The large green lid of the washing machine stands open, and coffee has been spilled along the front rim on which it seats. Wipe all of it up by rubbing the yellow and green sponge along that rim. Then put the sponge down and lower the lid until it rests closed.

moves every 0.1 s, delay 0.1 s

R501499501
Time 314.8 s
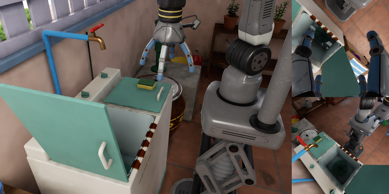C534 R516572397500600500471500404126t500427623i572500623m500572623r428500623e579507423

R501500501
R501504501e500505500
R501509501e500511500
R501514501e500517500
R501517501e501520500
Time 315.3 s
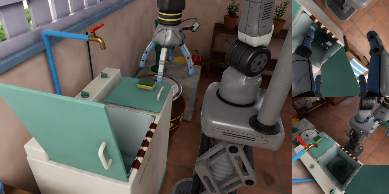C534 R516576397500600500471500404126t500427623i572500623m500572623r428500623e579511423

R501521501e500522500
R501525501e500522500
R501523501e500521500
R501520501e500520500
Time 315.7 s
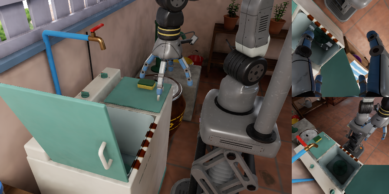C534 R516586397500600500471500404126t500427623i572500623m500572623r428500623e578521423

R501518501e501520500
R501518501e501520500
R501517501e501520500
R501518501e501520500
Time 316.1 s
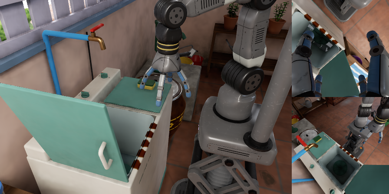C534 R516595397500600500471500404126t500427623i572500623m500572623r428500623e578530423

R501518501e501520500
R501520501e500520500
R501518501e501520500
R501519501e501520500
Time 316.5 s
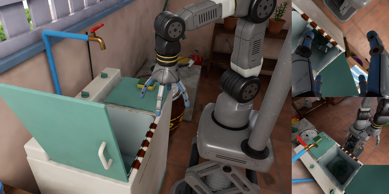C534 R516604397500600500471500404126t500427623i572500623m500572623r428500623e578538423

R501520501e501520500
R501518501e501520500
R501518501e501520500
R501519501e501520500
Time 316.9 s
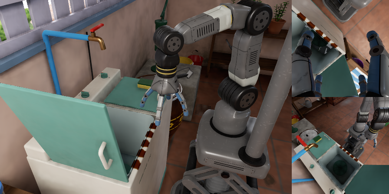C534 R516613397500600500471500404126t500427623i572500623m500572623r428500623e579547423

R501520501e500520500
R501520501e500520500
R501519501e500520500
R501519501e501520500
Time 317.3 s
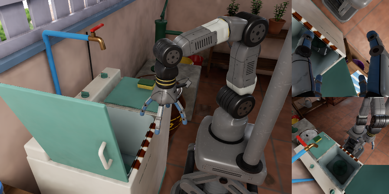C534 R516622397500600500471500404126t500427623i572500623m500572623r428500623e578556423

R501518501e501520500
R501517501e501520500
R501515501e501521500
R501510501e501517500
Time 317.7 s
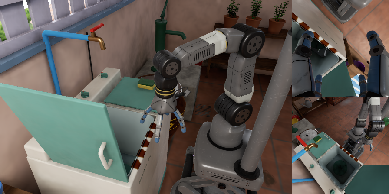C534 R516630397500600500471500404126t500427623i572500623m500572623r428500623e579565423

R501505501e500509500
hold
hold
R500501513t500504500i496500500m500496500r504500500
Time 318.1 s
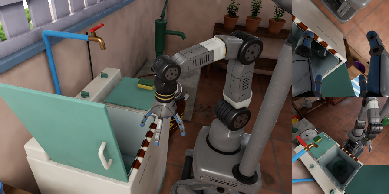C534 R516632397500600500471500404126t500427623i572500623m500572623r428500623e579568423

R499503527t500512500i488500500m500488500r512500500
R498504539501500501500
R497504547t500504501i498500501m500498501r502500501
R497504551502501501500t500504501i492500502m500492502r508500502
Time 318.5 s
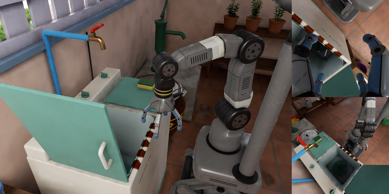C534 R515634409499600500471500404110t500438623i561500624m500561624r439500624e582567425

R497504553t500499499i498500499m500498499r502500499
R497505553502500501500t500501499i499500499m500499499r501500499
R497505553502500501500t500501499i501500498m500501498r499500498
R497505552502500501500t500506501i494500501m500494501r506500501
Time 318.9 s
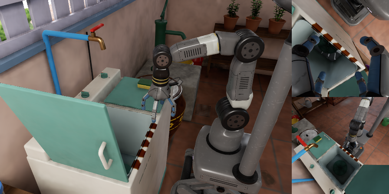C534 R514636432498600502470501405108t500439623i560500624m500560624r440500624e581567427

R497505552502501501500t500501500i499500500m500499500r501500500
R497505553502501501500t500505501i492500501m500492501r508500501
R497504552502500501500t500498499i503500499m500503499r497500499
R497504552502500501500
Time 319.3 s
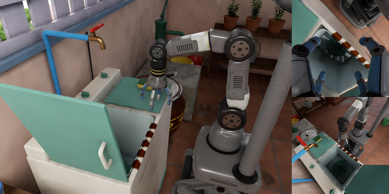C534 R512638455497600503469502405099t500443624i555500624m500555624r445500624e575568430

R497505553502500501500
R497505553503500501500
R497505552
R497505552502501501500
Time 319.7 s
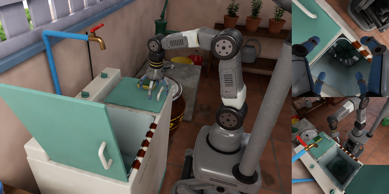C534 R510640478496600506469504405106t500440623i559500623m500559623r441500623e567571439

R497505552502501502500
R497505552
R497505552502500501500
R496505552503500501500
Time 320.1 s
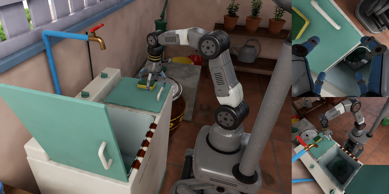C534 R509643500494600507468505405106t500440623i559500623m500559623r441500623e560578452

R496505552
R497507550502501501500
R497511548
R497516542
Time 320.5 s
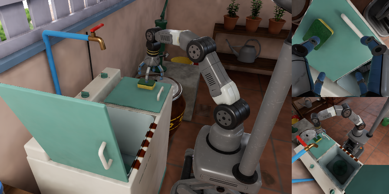C534 R507646522493599509468506406106t500440623i559500623m500559623r441500623e554591467

R498520537501500501500
R498519529
R499515520
R500508510
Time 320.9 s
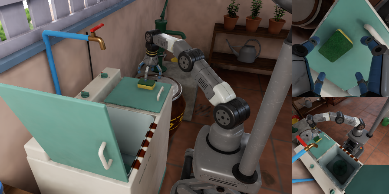C534 R505654537493599510468507406106t500440623i559500623m500559623r441500623e549609478

hold
hold
hold
hold
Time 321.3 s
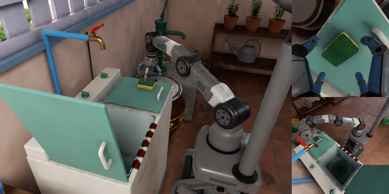C534 R505655539492599510468507406106t500440623i559500623m500559623r441500623e549611479

hold
R501499499
hold
R501498499
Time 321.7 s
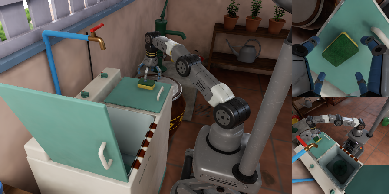C534 R505655539492599510468507406106t500440623i559500623m500559623r441500623e549610478

hold
hold
hold
R497508501
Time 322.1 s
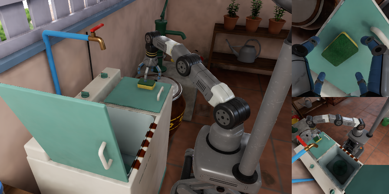C534 R505655539492599510468507406106t500440623i559500623m500559623r441500623e549610478

R494517502501499501500
R493521503
R495520502
R498520501
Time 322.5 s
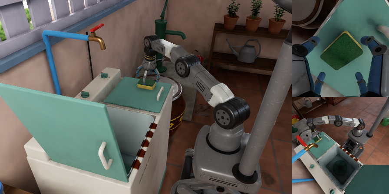C534 R503663540492599511468507405106t500440623i559500623m500559623r441500623e548614479

R500516500
R501508500
hold
hold
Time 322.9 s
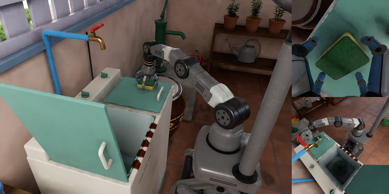C534 R502669540492599511468508405106t500440623i559500623m500559623r441500623e548613479

hold
Rt500513501i491500501m500491501r509500501
hold
Rt500513501i491500501m500491501r509500501
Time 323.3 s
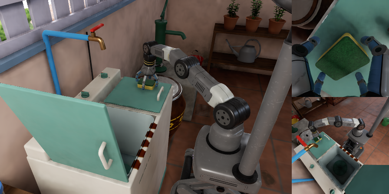C534 R502668540492599511468508405096t500446624i556500624m500556624r444500624e548613479

R501499499t500512500i492500500m500492500r508500500
Rt500511500i492500500m500492500r508500500
Rt500510500i492500500m500493500r508500500
Rt500507501i492500500m500494501r508500500
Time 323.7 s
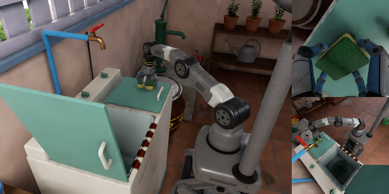C534 R502669540492599511468508405072t500461624i550500624m500546624r451500624e548613479

Rt500507501i492500500m500495501r508500500
Rt500508501i492500500m500495501r508500500
Rt500509500i492500500m500494501r508500500
Rt500510499i492500500m500494500r508500500
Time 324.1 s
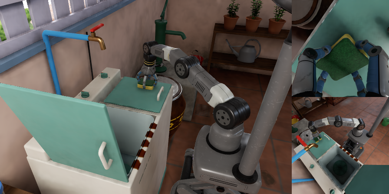C534 R502668540492599511468508405059t500468626i547500624m500541625r454500624e548613479

Rt500511498i492500500m500493500r508500500
Rt500511497i492500499m500493499r508500499
Ri492500499m500493499r508500499
R501494498t500507498i492500499m500493499r508500499
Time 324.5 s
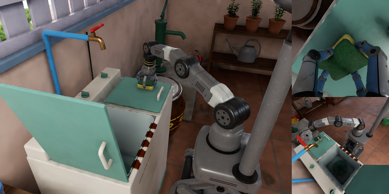C534 R502668540492599511468508405050t500475625i544500624m500538625r456500624e548613479

R501482496i492500499r508500499
R501471491500501500500i492500499r508500499
R503465483500504500500
R504469475500508500500m500493500
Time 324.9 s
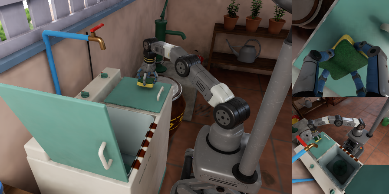C534 R503660537492599511467508406047t500477624i543500624m500537625r457500624e549605475

R504483469499513499500
R505494465499517499500
R505499463499518499500m500492499
R505500463499518500500m500492499
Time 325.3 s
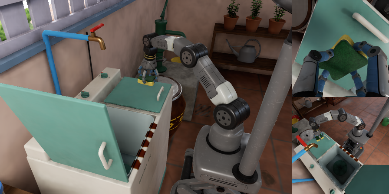C534 R504654523495599512448507415047t500477624i543500624m500537626r457500624e553589464

R505500464499518500500m500492499
R505499464498518499500m500492499
R505500464498518499500m500492499
R505500464499517500500m500492499
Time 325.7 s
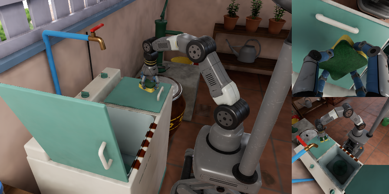C534 R506654507498599511427507432045t500477624i543500624m500535626r457500624e556581454

R506499464499517500500
R506499465498518499500m500492499
R505500465498518499500
R504500465499518500500
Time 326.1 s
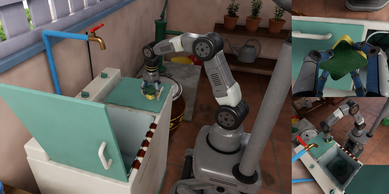C534 R509655491502599510411506454044t500477624i543500624m500534626r457500624e559576446

R505500464499518500500m500492499
R505500465498518500500
R505500464498518499500
R505500465499517499500m500492499
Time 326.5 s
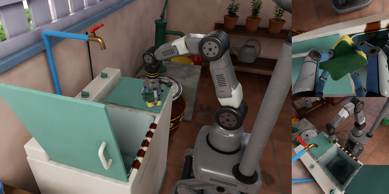C534 R510655476504600508402506480044t500477624i543500624m500534627r457500624e563572439

R505501465499518500500
R505506467498517500500
R505516471498515500500
R503525479499511500500m500492499
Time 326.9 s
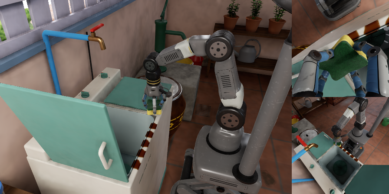C534 R512658460507600505400506505044t500477624i543500624m500534627r457500624e565571434

R502530490
R501528498
R501521501
R501513501
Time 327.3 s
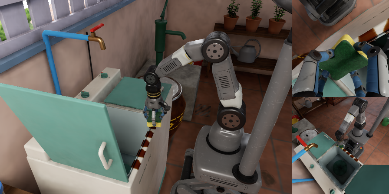C534 R513671456507600504401507512043t500477624i543500624m500533627r457500624e560573436

hold
Rm500492499
hold
hold
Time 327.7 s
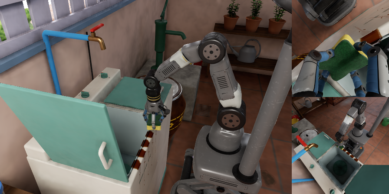C534 R513672456507600504401506512043t500477624i543500624m500533627r458500624e559573436

hold
hold
hold
hold
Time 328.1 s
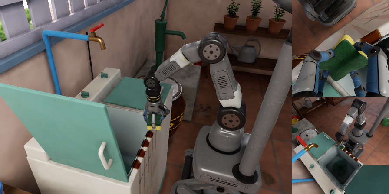C534 R513672456507600504401506512043t500477624i543500624m500533627r458500624e559573436

hold
R501500499
R499500494
R497500487
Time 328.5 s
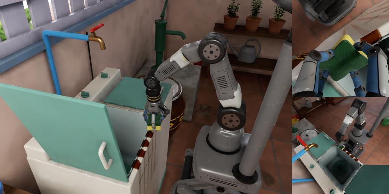C534 R513672456507600504401506512043t500477624i543500624m500533627r458500624e559573436

R494500479
R492500473m500491499
R491500469
R491500466
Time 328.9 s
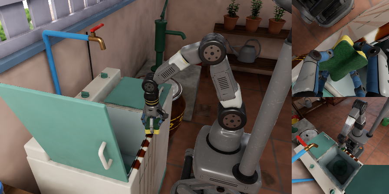C534 R510673446507600504401506512043t500477624i543500624m500533628r457500624e557574432

R490500465
R490500465
R490500465
R490500465
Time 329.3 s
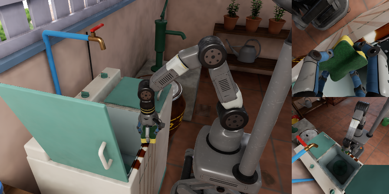C534 R505673431507600505401507512042t500477624i542500624m500532628r457500624e555575427

R490500465
R490500465
R489500465
R490500465i493500500
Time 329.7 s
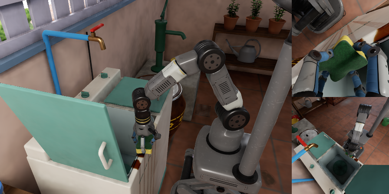C534 R501673416507600504401507512042t500477624i542500624m500532628r457500624e551577421

R490500465
R490500465
R490500467i492500499
R491500470
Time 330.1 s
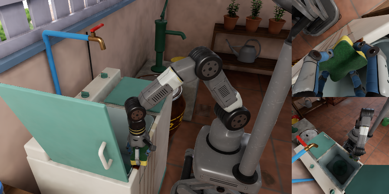C534 R496673402507600504401507512042t500477624i542500624m500532628r457500624e547581414

R492500476i492500499
R493500485
R497500500
R501500514
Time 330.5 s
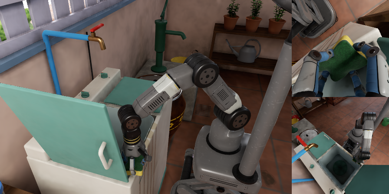C534 R492673393507600504401507512042t500477624i541500624m500532628r457500624e544583412

R506500526m500491498
R510500534
R513500538
R514500539
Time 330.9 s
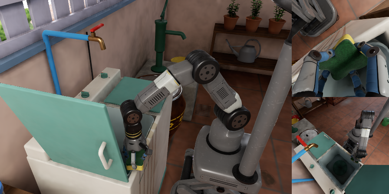C534 R495673405507600503401506512042t500477624i541500624m500532628r458500623e548579418

R514500539
R513500540
R513500540
R514500539
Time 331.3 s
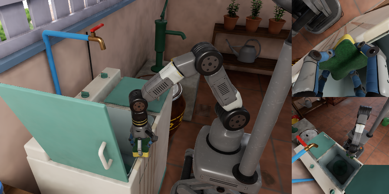C534 R500673421507600503401506512042t500477624i541500624m500532628r458500623e552576425

R514500539
R514500540
R514500540
R514500540
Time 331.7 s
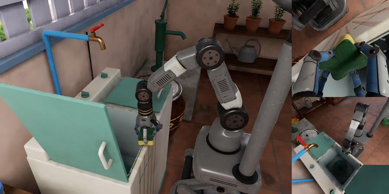C534 R505673438507600503401506512042t500477624i541500624m500532628r458500623e555574431

R513500539
R512500536
R510500528
R508500520
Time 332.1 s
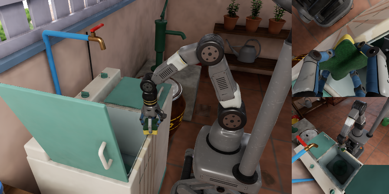C534 R510673453507600503401506512042t500477624i541500624m500532628r458500623e557574436

R505500511
hold
hold
hold
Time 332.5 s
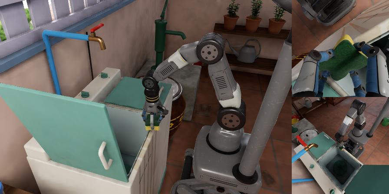C534 R511673457507600504401506512042t500477624i541500624m500532628r458500623e558574437

hold
hold
hold
hold
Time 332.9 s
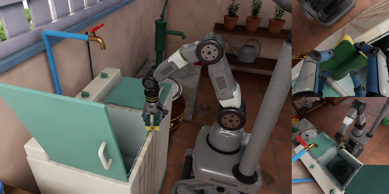C534 R511673457507600504401506512042t500477624i541500624m500532628r458500623e558574437

hold
hold
hold
hold
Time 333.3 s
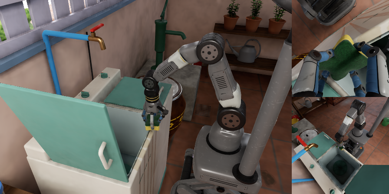C534 R511673456507600504401506512042t500477624i541500624m500532628r458500623e558574437

hold
hold
hold
hold
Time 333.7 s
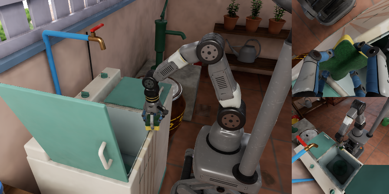C534 R511673456507600504401506512042t500477624i541500624m500532628r458500623e558574437

hold
hold
hold
hold
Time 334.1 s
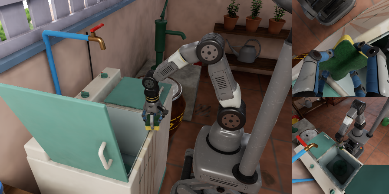C534 R511673456507600504401506512042t500477624i541500624m500532628r458500623e558574437

hold
hold
hold
hold
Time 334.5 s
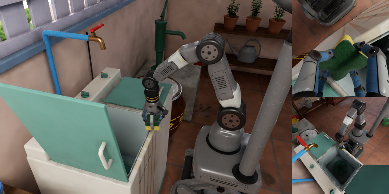C534 R511673456507600504401506512042t500477624i541500624m500532628r458500623e558574437

hold
hold
hold
hold
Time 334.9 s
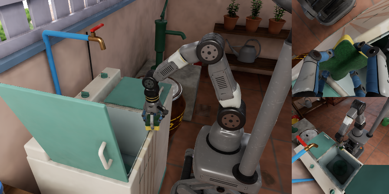C534 R511673456507600504401506512042t500477624i541500624m500532628r458500623e558574437

hold
hold
hold
hold
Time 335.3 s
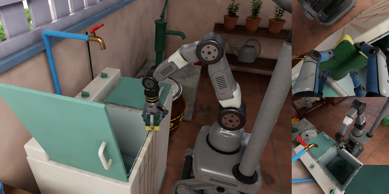C534 R511673456507600504401506512042t500477624i541500624m500532628r458500623e558574437

hold
hold
hold
hold
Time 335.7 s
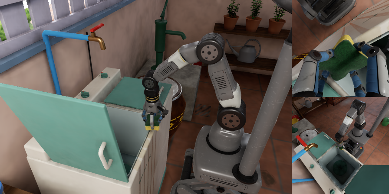C534 R511673456507600504401506512042t500477624i541500624m500532628r458500623e558574437

hold
hold
R501488501
R501476503
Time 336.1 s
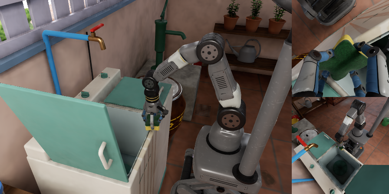C534 R511673456507600504401507512042t500477624i541500624m500532628r458500623e559574436

R499467508
R496465516
R492474530
R488486542
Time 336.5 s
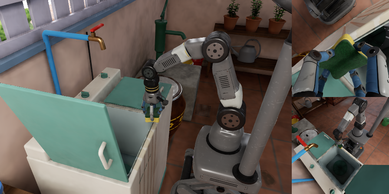C534 R510659462507600504401506512042t500477625i541500624m500532628r458500623e561573437

R486494548
R486497549
R486498549
R487498548
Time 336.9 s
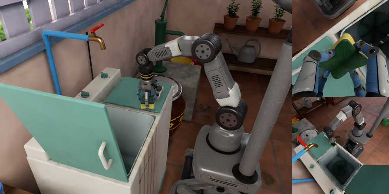C534 R503657482507600503401507512042t500477625i541500624m500532628r458500623e553580448

R487500548
R488504544
R492515530
R496525514
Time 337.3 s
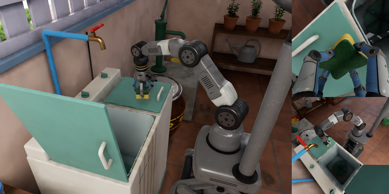C534 R497659502507600503401507512042t500477625i541500624m500532628r458500623e545591459

R499524504
R500518501
R501509500
hold
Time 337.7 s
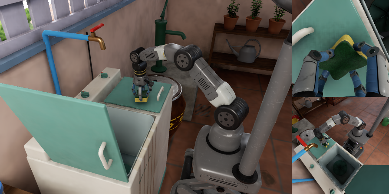C534 R496668504507600504401507512042t500477625i541500624m500531628r458500623e544594461

hold
Rt500495499i508500500m500503499r492500500
Rt500487502m500509501
Rt500487502i508500500m500509501r492500500
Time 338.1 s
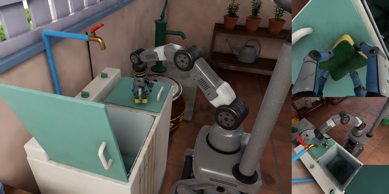C534 R496668504507600504401507512048t500473625i546500624m500534627r453500624e544594461

Rt500487501i508500499m500509500r492500499
Rt500487500i508500499m500509500r492500499
Rt500487500i508500499m500509500r492500499
Rt500487499i508500498m500509499r492500498
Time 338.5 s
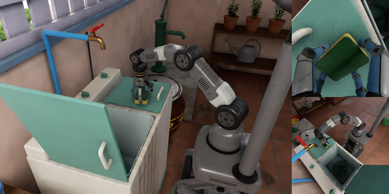C534 R496668504507600504401507512076t500456626i556500623m500545628r444500623e544594461

Rt500487498i508500498m500509499r492500498
Rt500487498i508500498m500509499r492500498
Rt500487497i508500498m500509499r492500498
Rt500487496i508500497m500509498r492500497
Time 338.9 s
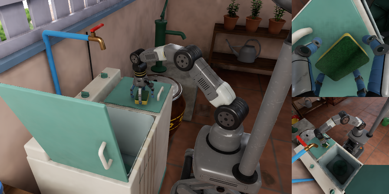C534 R497668504507600504401507512102t500440625i564500621m500555627r435500621e544594461

Rt500487496i508500497m500509498r492500497
R501497500t500488495i508500497m500509498r492500497
R502487499t500488495i508500497m500509498r492500497
R503474496t500488493i508500496m500509497r493500497
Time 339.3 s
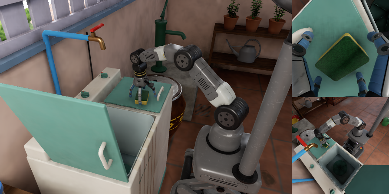C534 R497667504507600504401507512126t500424619i574500618m500566625r426500618e544593460

R505464490500499501500t500491495i507500497m500508497r494500498
R507460483501496501500t500493495m500508496
R508466470503492502500t500494496i503500499m500508496r496500499
R507477458504489503500t500494496i503500499m500508496r496500499
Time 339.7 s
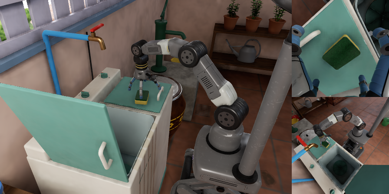C534 R499652498505600506400505508126t500413613i581500615m500575622r419500615e551583453

R507486450504486503500t500493496i503500499m500508496r496500499
R507491448504485504500t500493495m500508495r496500498
R507493447504484504500t500494496i503500499m500508495r496500498
R507494448504484504500m500508495r496500498
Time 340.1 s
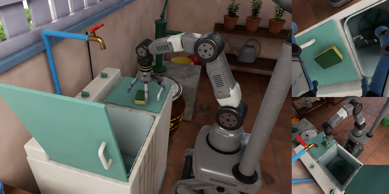C534 R501647477497599513401499487126t500405607i584500614m500584617r414500614e563572437

R507494448504485504500i503500499m500507495
R508494448504485504500i503500499m500507494r497500498
R507494448504485504500m500506495r497500498
R507494448505485504500i503500498m500507494
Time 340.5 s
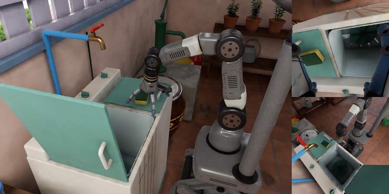C534 R504645453488597519407495463126t500402606i588500613m500592611r410500612e576568428

R507494448504484504500i503500498
R507494448504484504500r498500499
R507494448504485504500r498500499
R506494447504485504500i502500499r498500499
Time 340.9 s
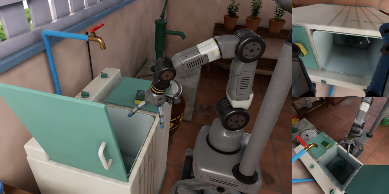C534 R507643430476594523419494442126t500402606i590500612m500598607r408500611e585567426

R506494448504485504500i502500499r498500499
R506494448504484504500i502500499r497500498
R507494447504484504500i502500499r497500498
R507494448504485504500i502500499r497500498
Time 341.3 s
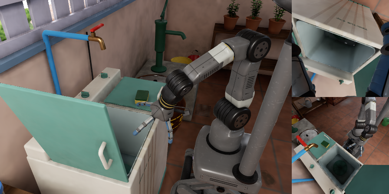C534 R510640404464590523437494422126t500402606i592500611m500598606r405500609e586567426

R506494447504484504500i503500499r497500498
R506494449504485503500i503500498
R505495448504485504500i504500497
R504497449504486504500i503500497r498500498
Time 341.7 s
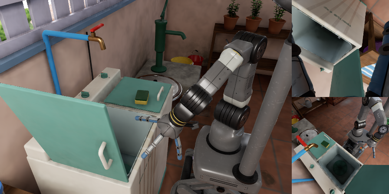C534 R512638384455587520455497411126t500402606i595500609m500598606r401500606e581568420

R500503450503488503500
R495508452502491502500r498500498
R490514457501495501500r498500498
R487517462
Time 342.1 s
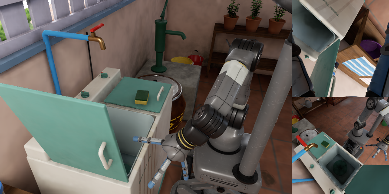C534 R511640362448584517470500405126t500402606i598500606m500598606r400500605e573571406

R487516471
R490512480
R495506490
R499501497
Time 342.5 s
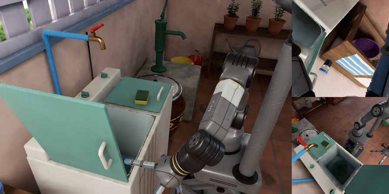C534 R506647350448584516470500405126t500402606i598500606m500598606r399500604e568576396

hold
hold
hold
hold
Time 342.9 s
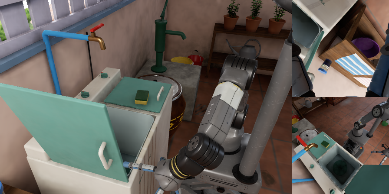C534 R506647350448584516470500405126t500402606i598500606m500598606r399500604e568576396

R500499502
hold
hold
hold
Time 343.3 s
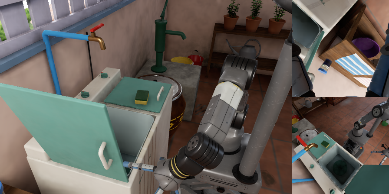C534 R506647350448584516470500405126t500402606i598500606m500598606r399500604e568576397

hold
Rt500498498i502500498m500502498r498500498
Rt500496496i505500495m500505495r497500496
Rt500494494i506500493m500507493r496500496
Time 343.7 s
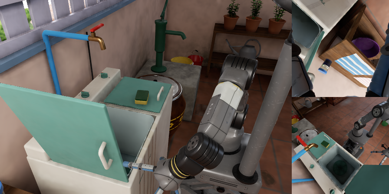C534 R506647350448584516470500405126t500401605i600500605m500599605r398500602e568576397

hold
Ri503500497
R501498501
Rt500499498
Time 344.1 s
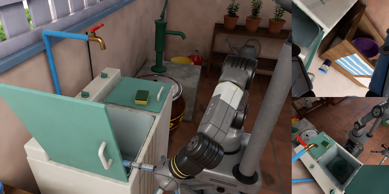C534 R506647350448584516470500405126t500396600i603500601m500604601r396500601e568576397

hold
R496500503
R488501508
R480500511
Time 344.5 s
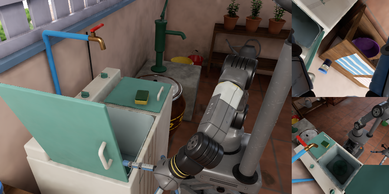C534 R505647351448584516470500405126t500397601i604500600m500604600r397500601e567576397

R474499511
R471499512
R471498514
R481495521
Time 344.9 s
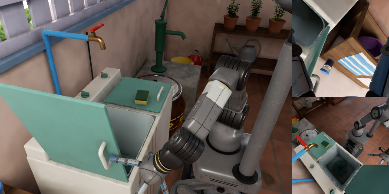C534 R493647356449584516470500405126t500397602i604500600m500604600r397500601e562578398

R497492531
R509491539r498500497
R513494541r497500496
R513498540500500500500
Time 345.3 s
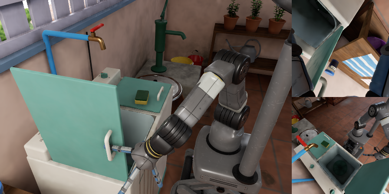C534 R492645370448584516471500404126t500397602i604500600m500604600r397500602e567572408

R513502539
R513505539r496500494
R513508539
R512512537503501499500
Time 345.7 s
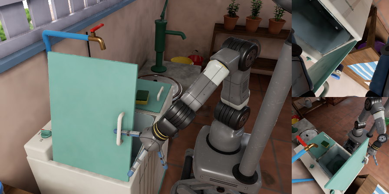C534 R497647386448584516471500404126t500397602i604500600m500604600r396500601e575569418

R512515536506500498500r497500496
R511516535508500498500r498500497
R511518534510501497500r499500498
R510520532511500496500
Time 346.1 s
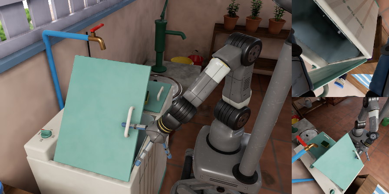C534 R502654402450583523471509405126t500397602i604500600m500604600r396500601e577568420

R510523531511500496500
R510525529511500497500r496500495
R509527528512500497500r495500494
R508529526512500497500r494500493
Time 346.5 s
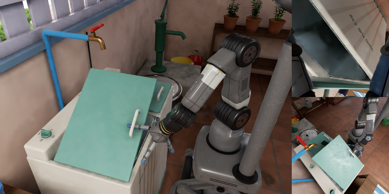C534 R506665416455581537472527408126t500397602i604500600m500604600r398500603e571569418

R507530523512500497500r494500492
R506528518509500497500
R505525512505500499500
R503519507r496500494
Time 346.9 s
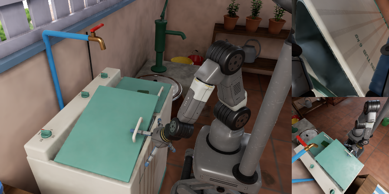C534 R509678425458577549474541413126t500397602i604500600m500604600r396500600e559574412

R502514504500500500500
R502509503
R502506502r495500493
R501504501
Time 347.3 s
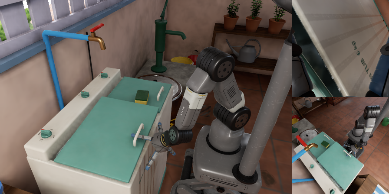C534 R510685427459576550474542413126t500397602i604500600m500604600r396500600e554577410

R501503501
R501501501r495500493
R501501501
R501501501
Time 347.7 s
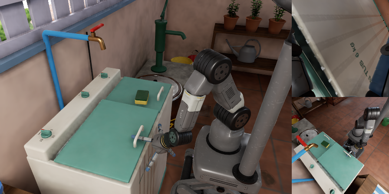C534 R510686427459576550474542413126t500397602i604500600m500604600r395500599e552578409

R501501501
R501502501
R501502501r495500492
R501501500
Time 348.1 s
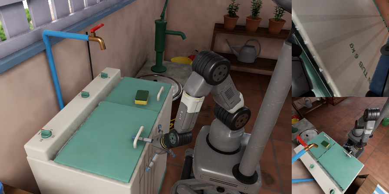C534 R510688427459576550474542413126t500397602i604500600m500604600r395500599e551579409

R501501500
R501502501
R501502501r497500495
R501501501r499500498
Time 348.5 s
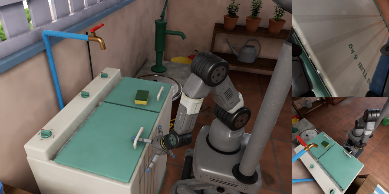C534 R510689427459576550474542413126t500397602i604500600m500604600r395500599e550580408

Rr499500499
hold
hold
R511499493500503500500
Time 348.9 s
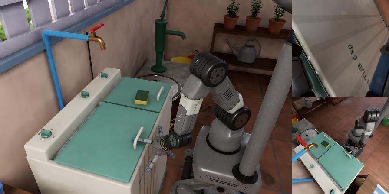C534 R510689428459576550474542413126t500397602i604500600m500604600r396500601e550580408

R520498486500506500500
R524495481500507500500r499500498
R523490480500507500500
R515475481500506500500
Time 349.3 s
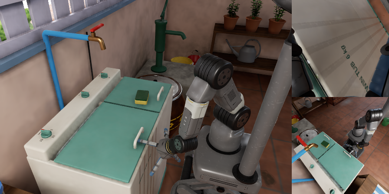C534 R518688421463576553466542416126t500397602i604500600m500604600r396500601e556579402

R505460481500504500500
R501454482500504500500
R501455483500504499500
R501462485500503499500
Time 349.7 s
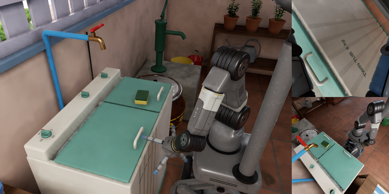C534 R520671413466576555460542418126t500397602i604500600m500604600r398500602e569571409

R500472490500502500500
R500484495
hold
hold
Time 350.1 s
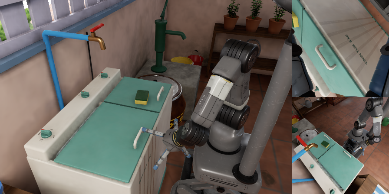C534 R521662409468576556459542419126t500397602i604500600m500604600r398500603e572570412

R500499501
hold
hold
hold
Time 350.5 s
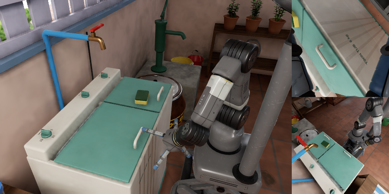C534 R521662409468576556459542419126t500397602i604500600m500604600r398500603e572570412

hold
hold
hold
hold
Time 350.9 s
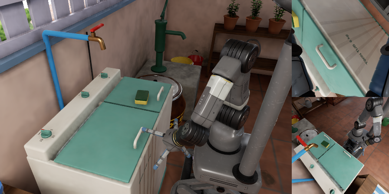C534 R521662409468576556459542419126t500397602i604500600m500604600r398500603e572570412

hold
hold
hold
hold
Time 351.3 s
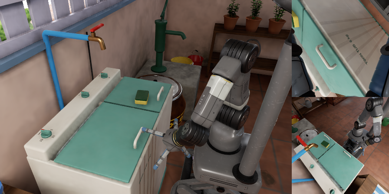C534 R521662409468576556459542419126t500397602i604500600m500604600r398500603e572570412

hold
hold
hold
hold
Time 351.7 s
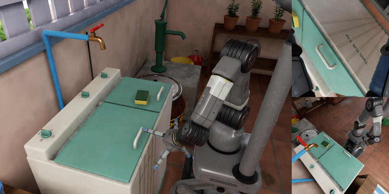C534 R521662409468576556459542419126t500397602i604500600m500604600r398500603e572570412

done
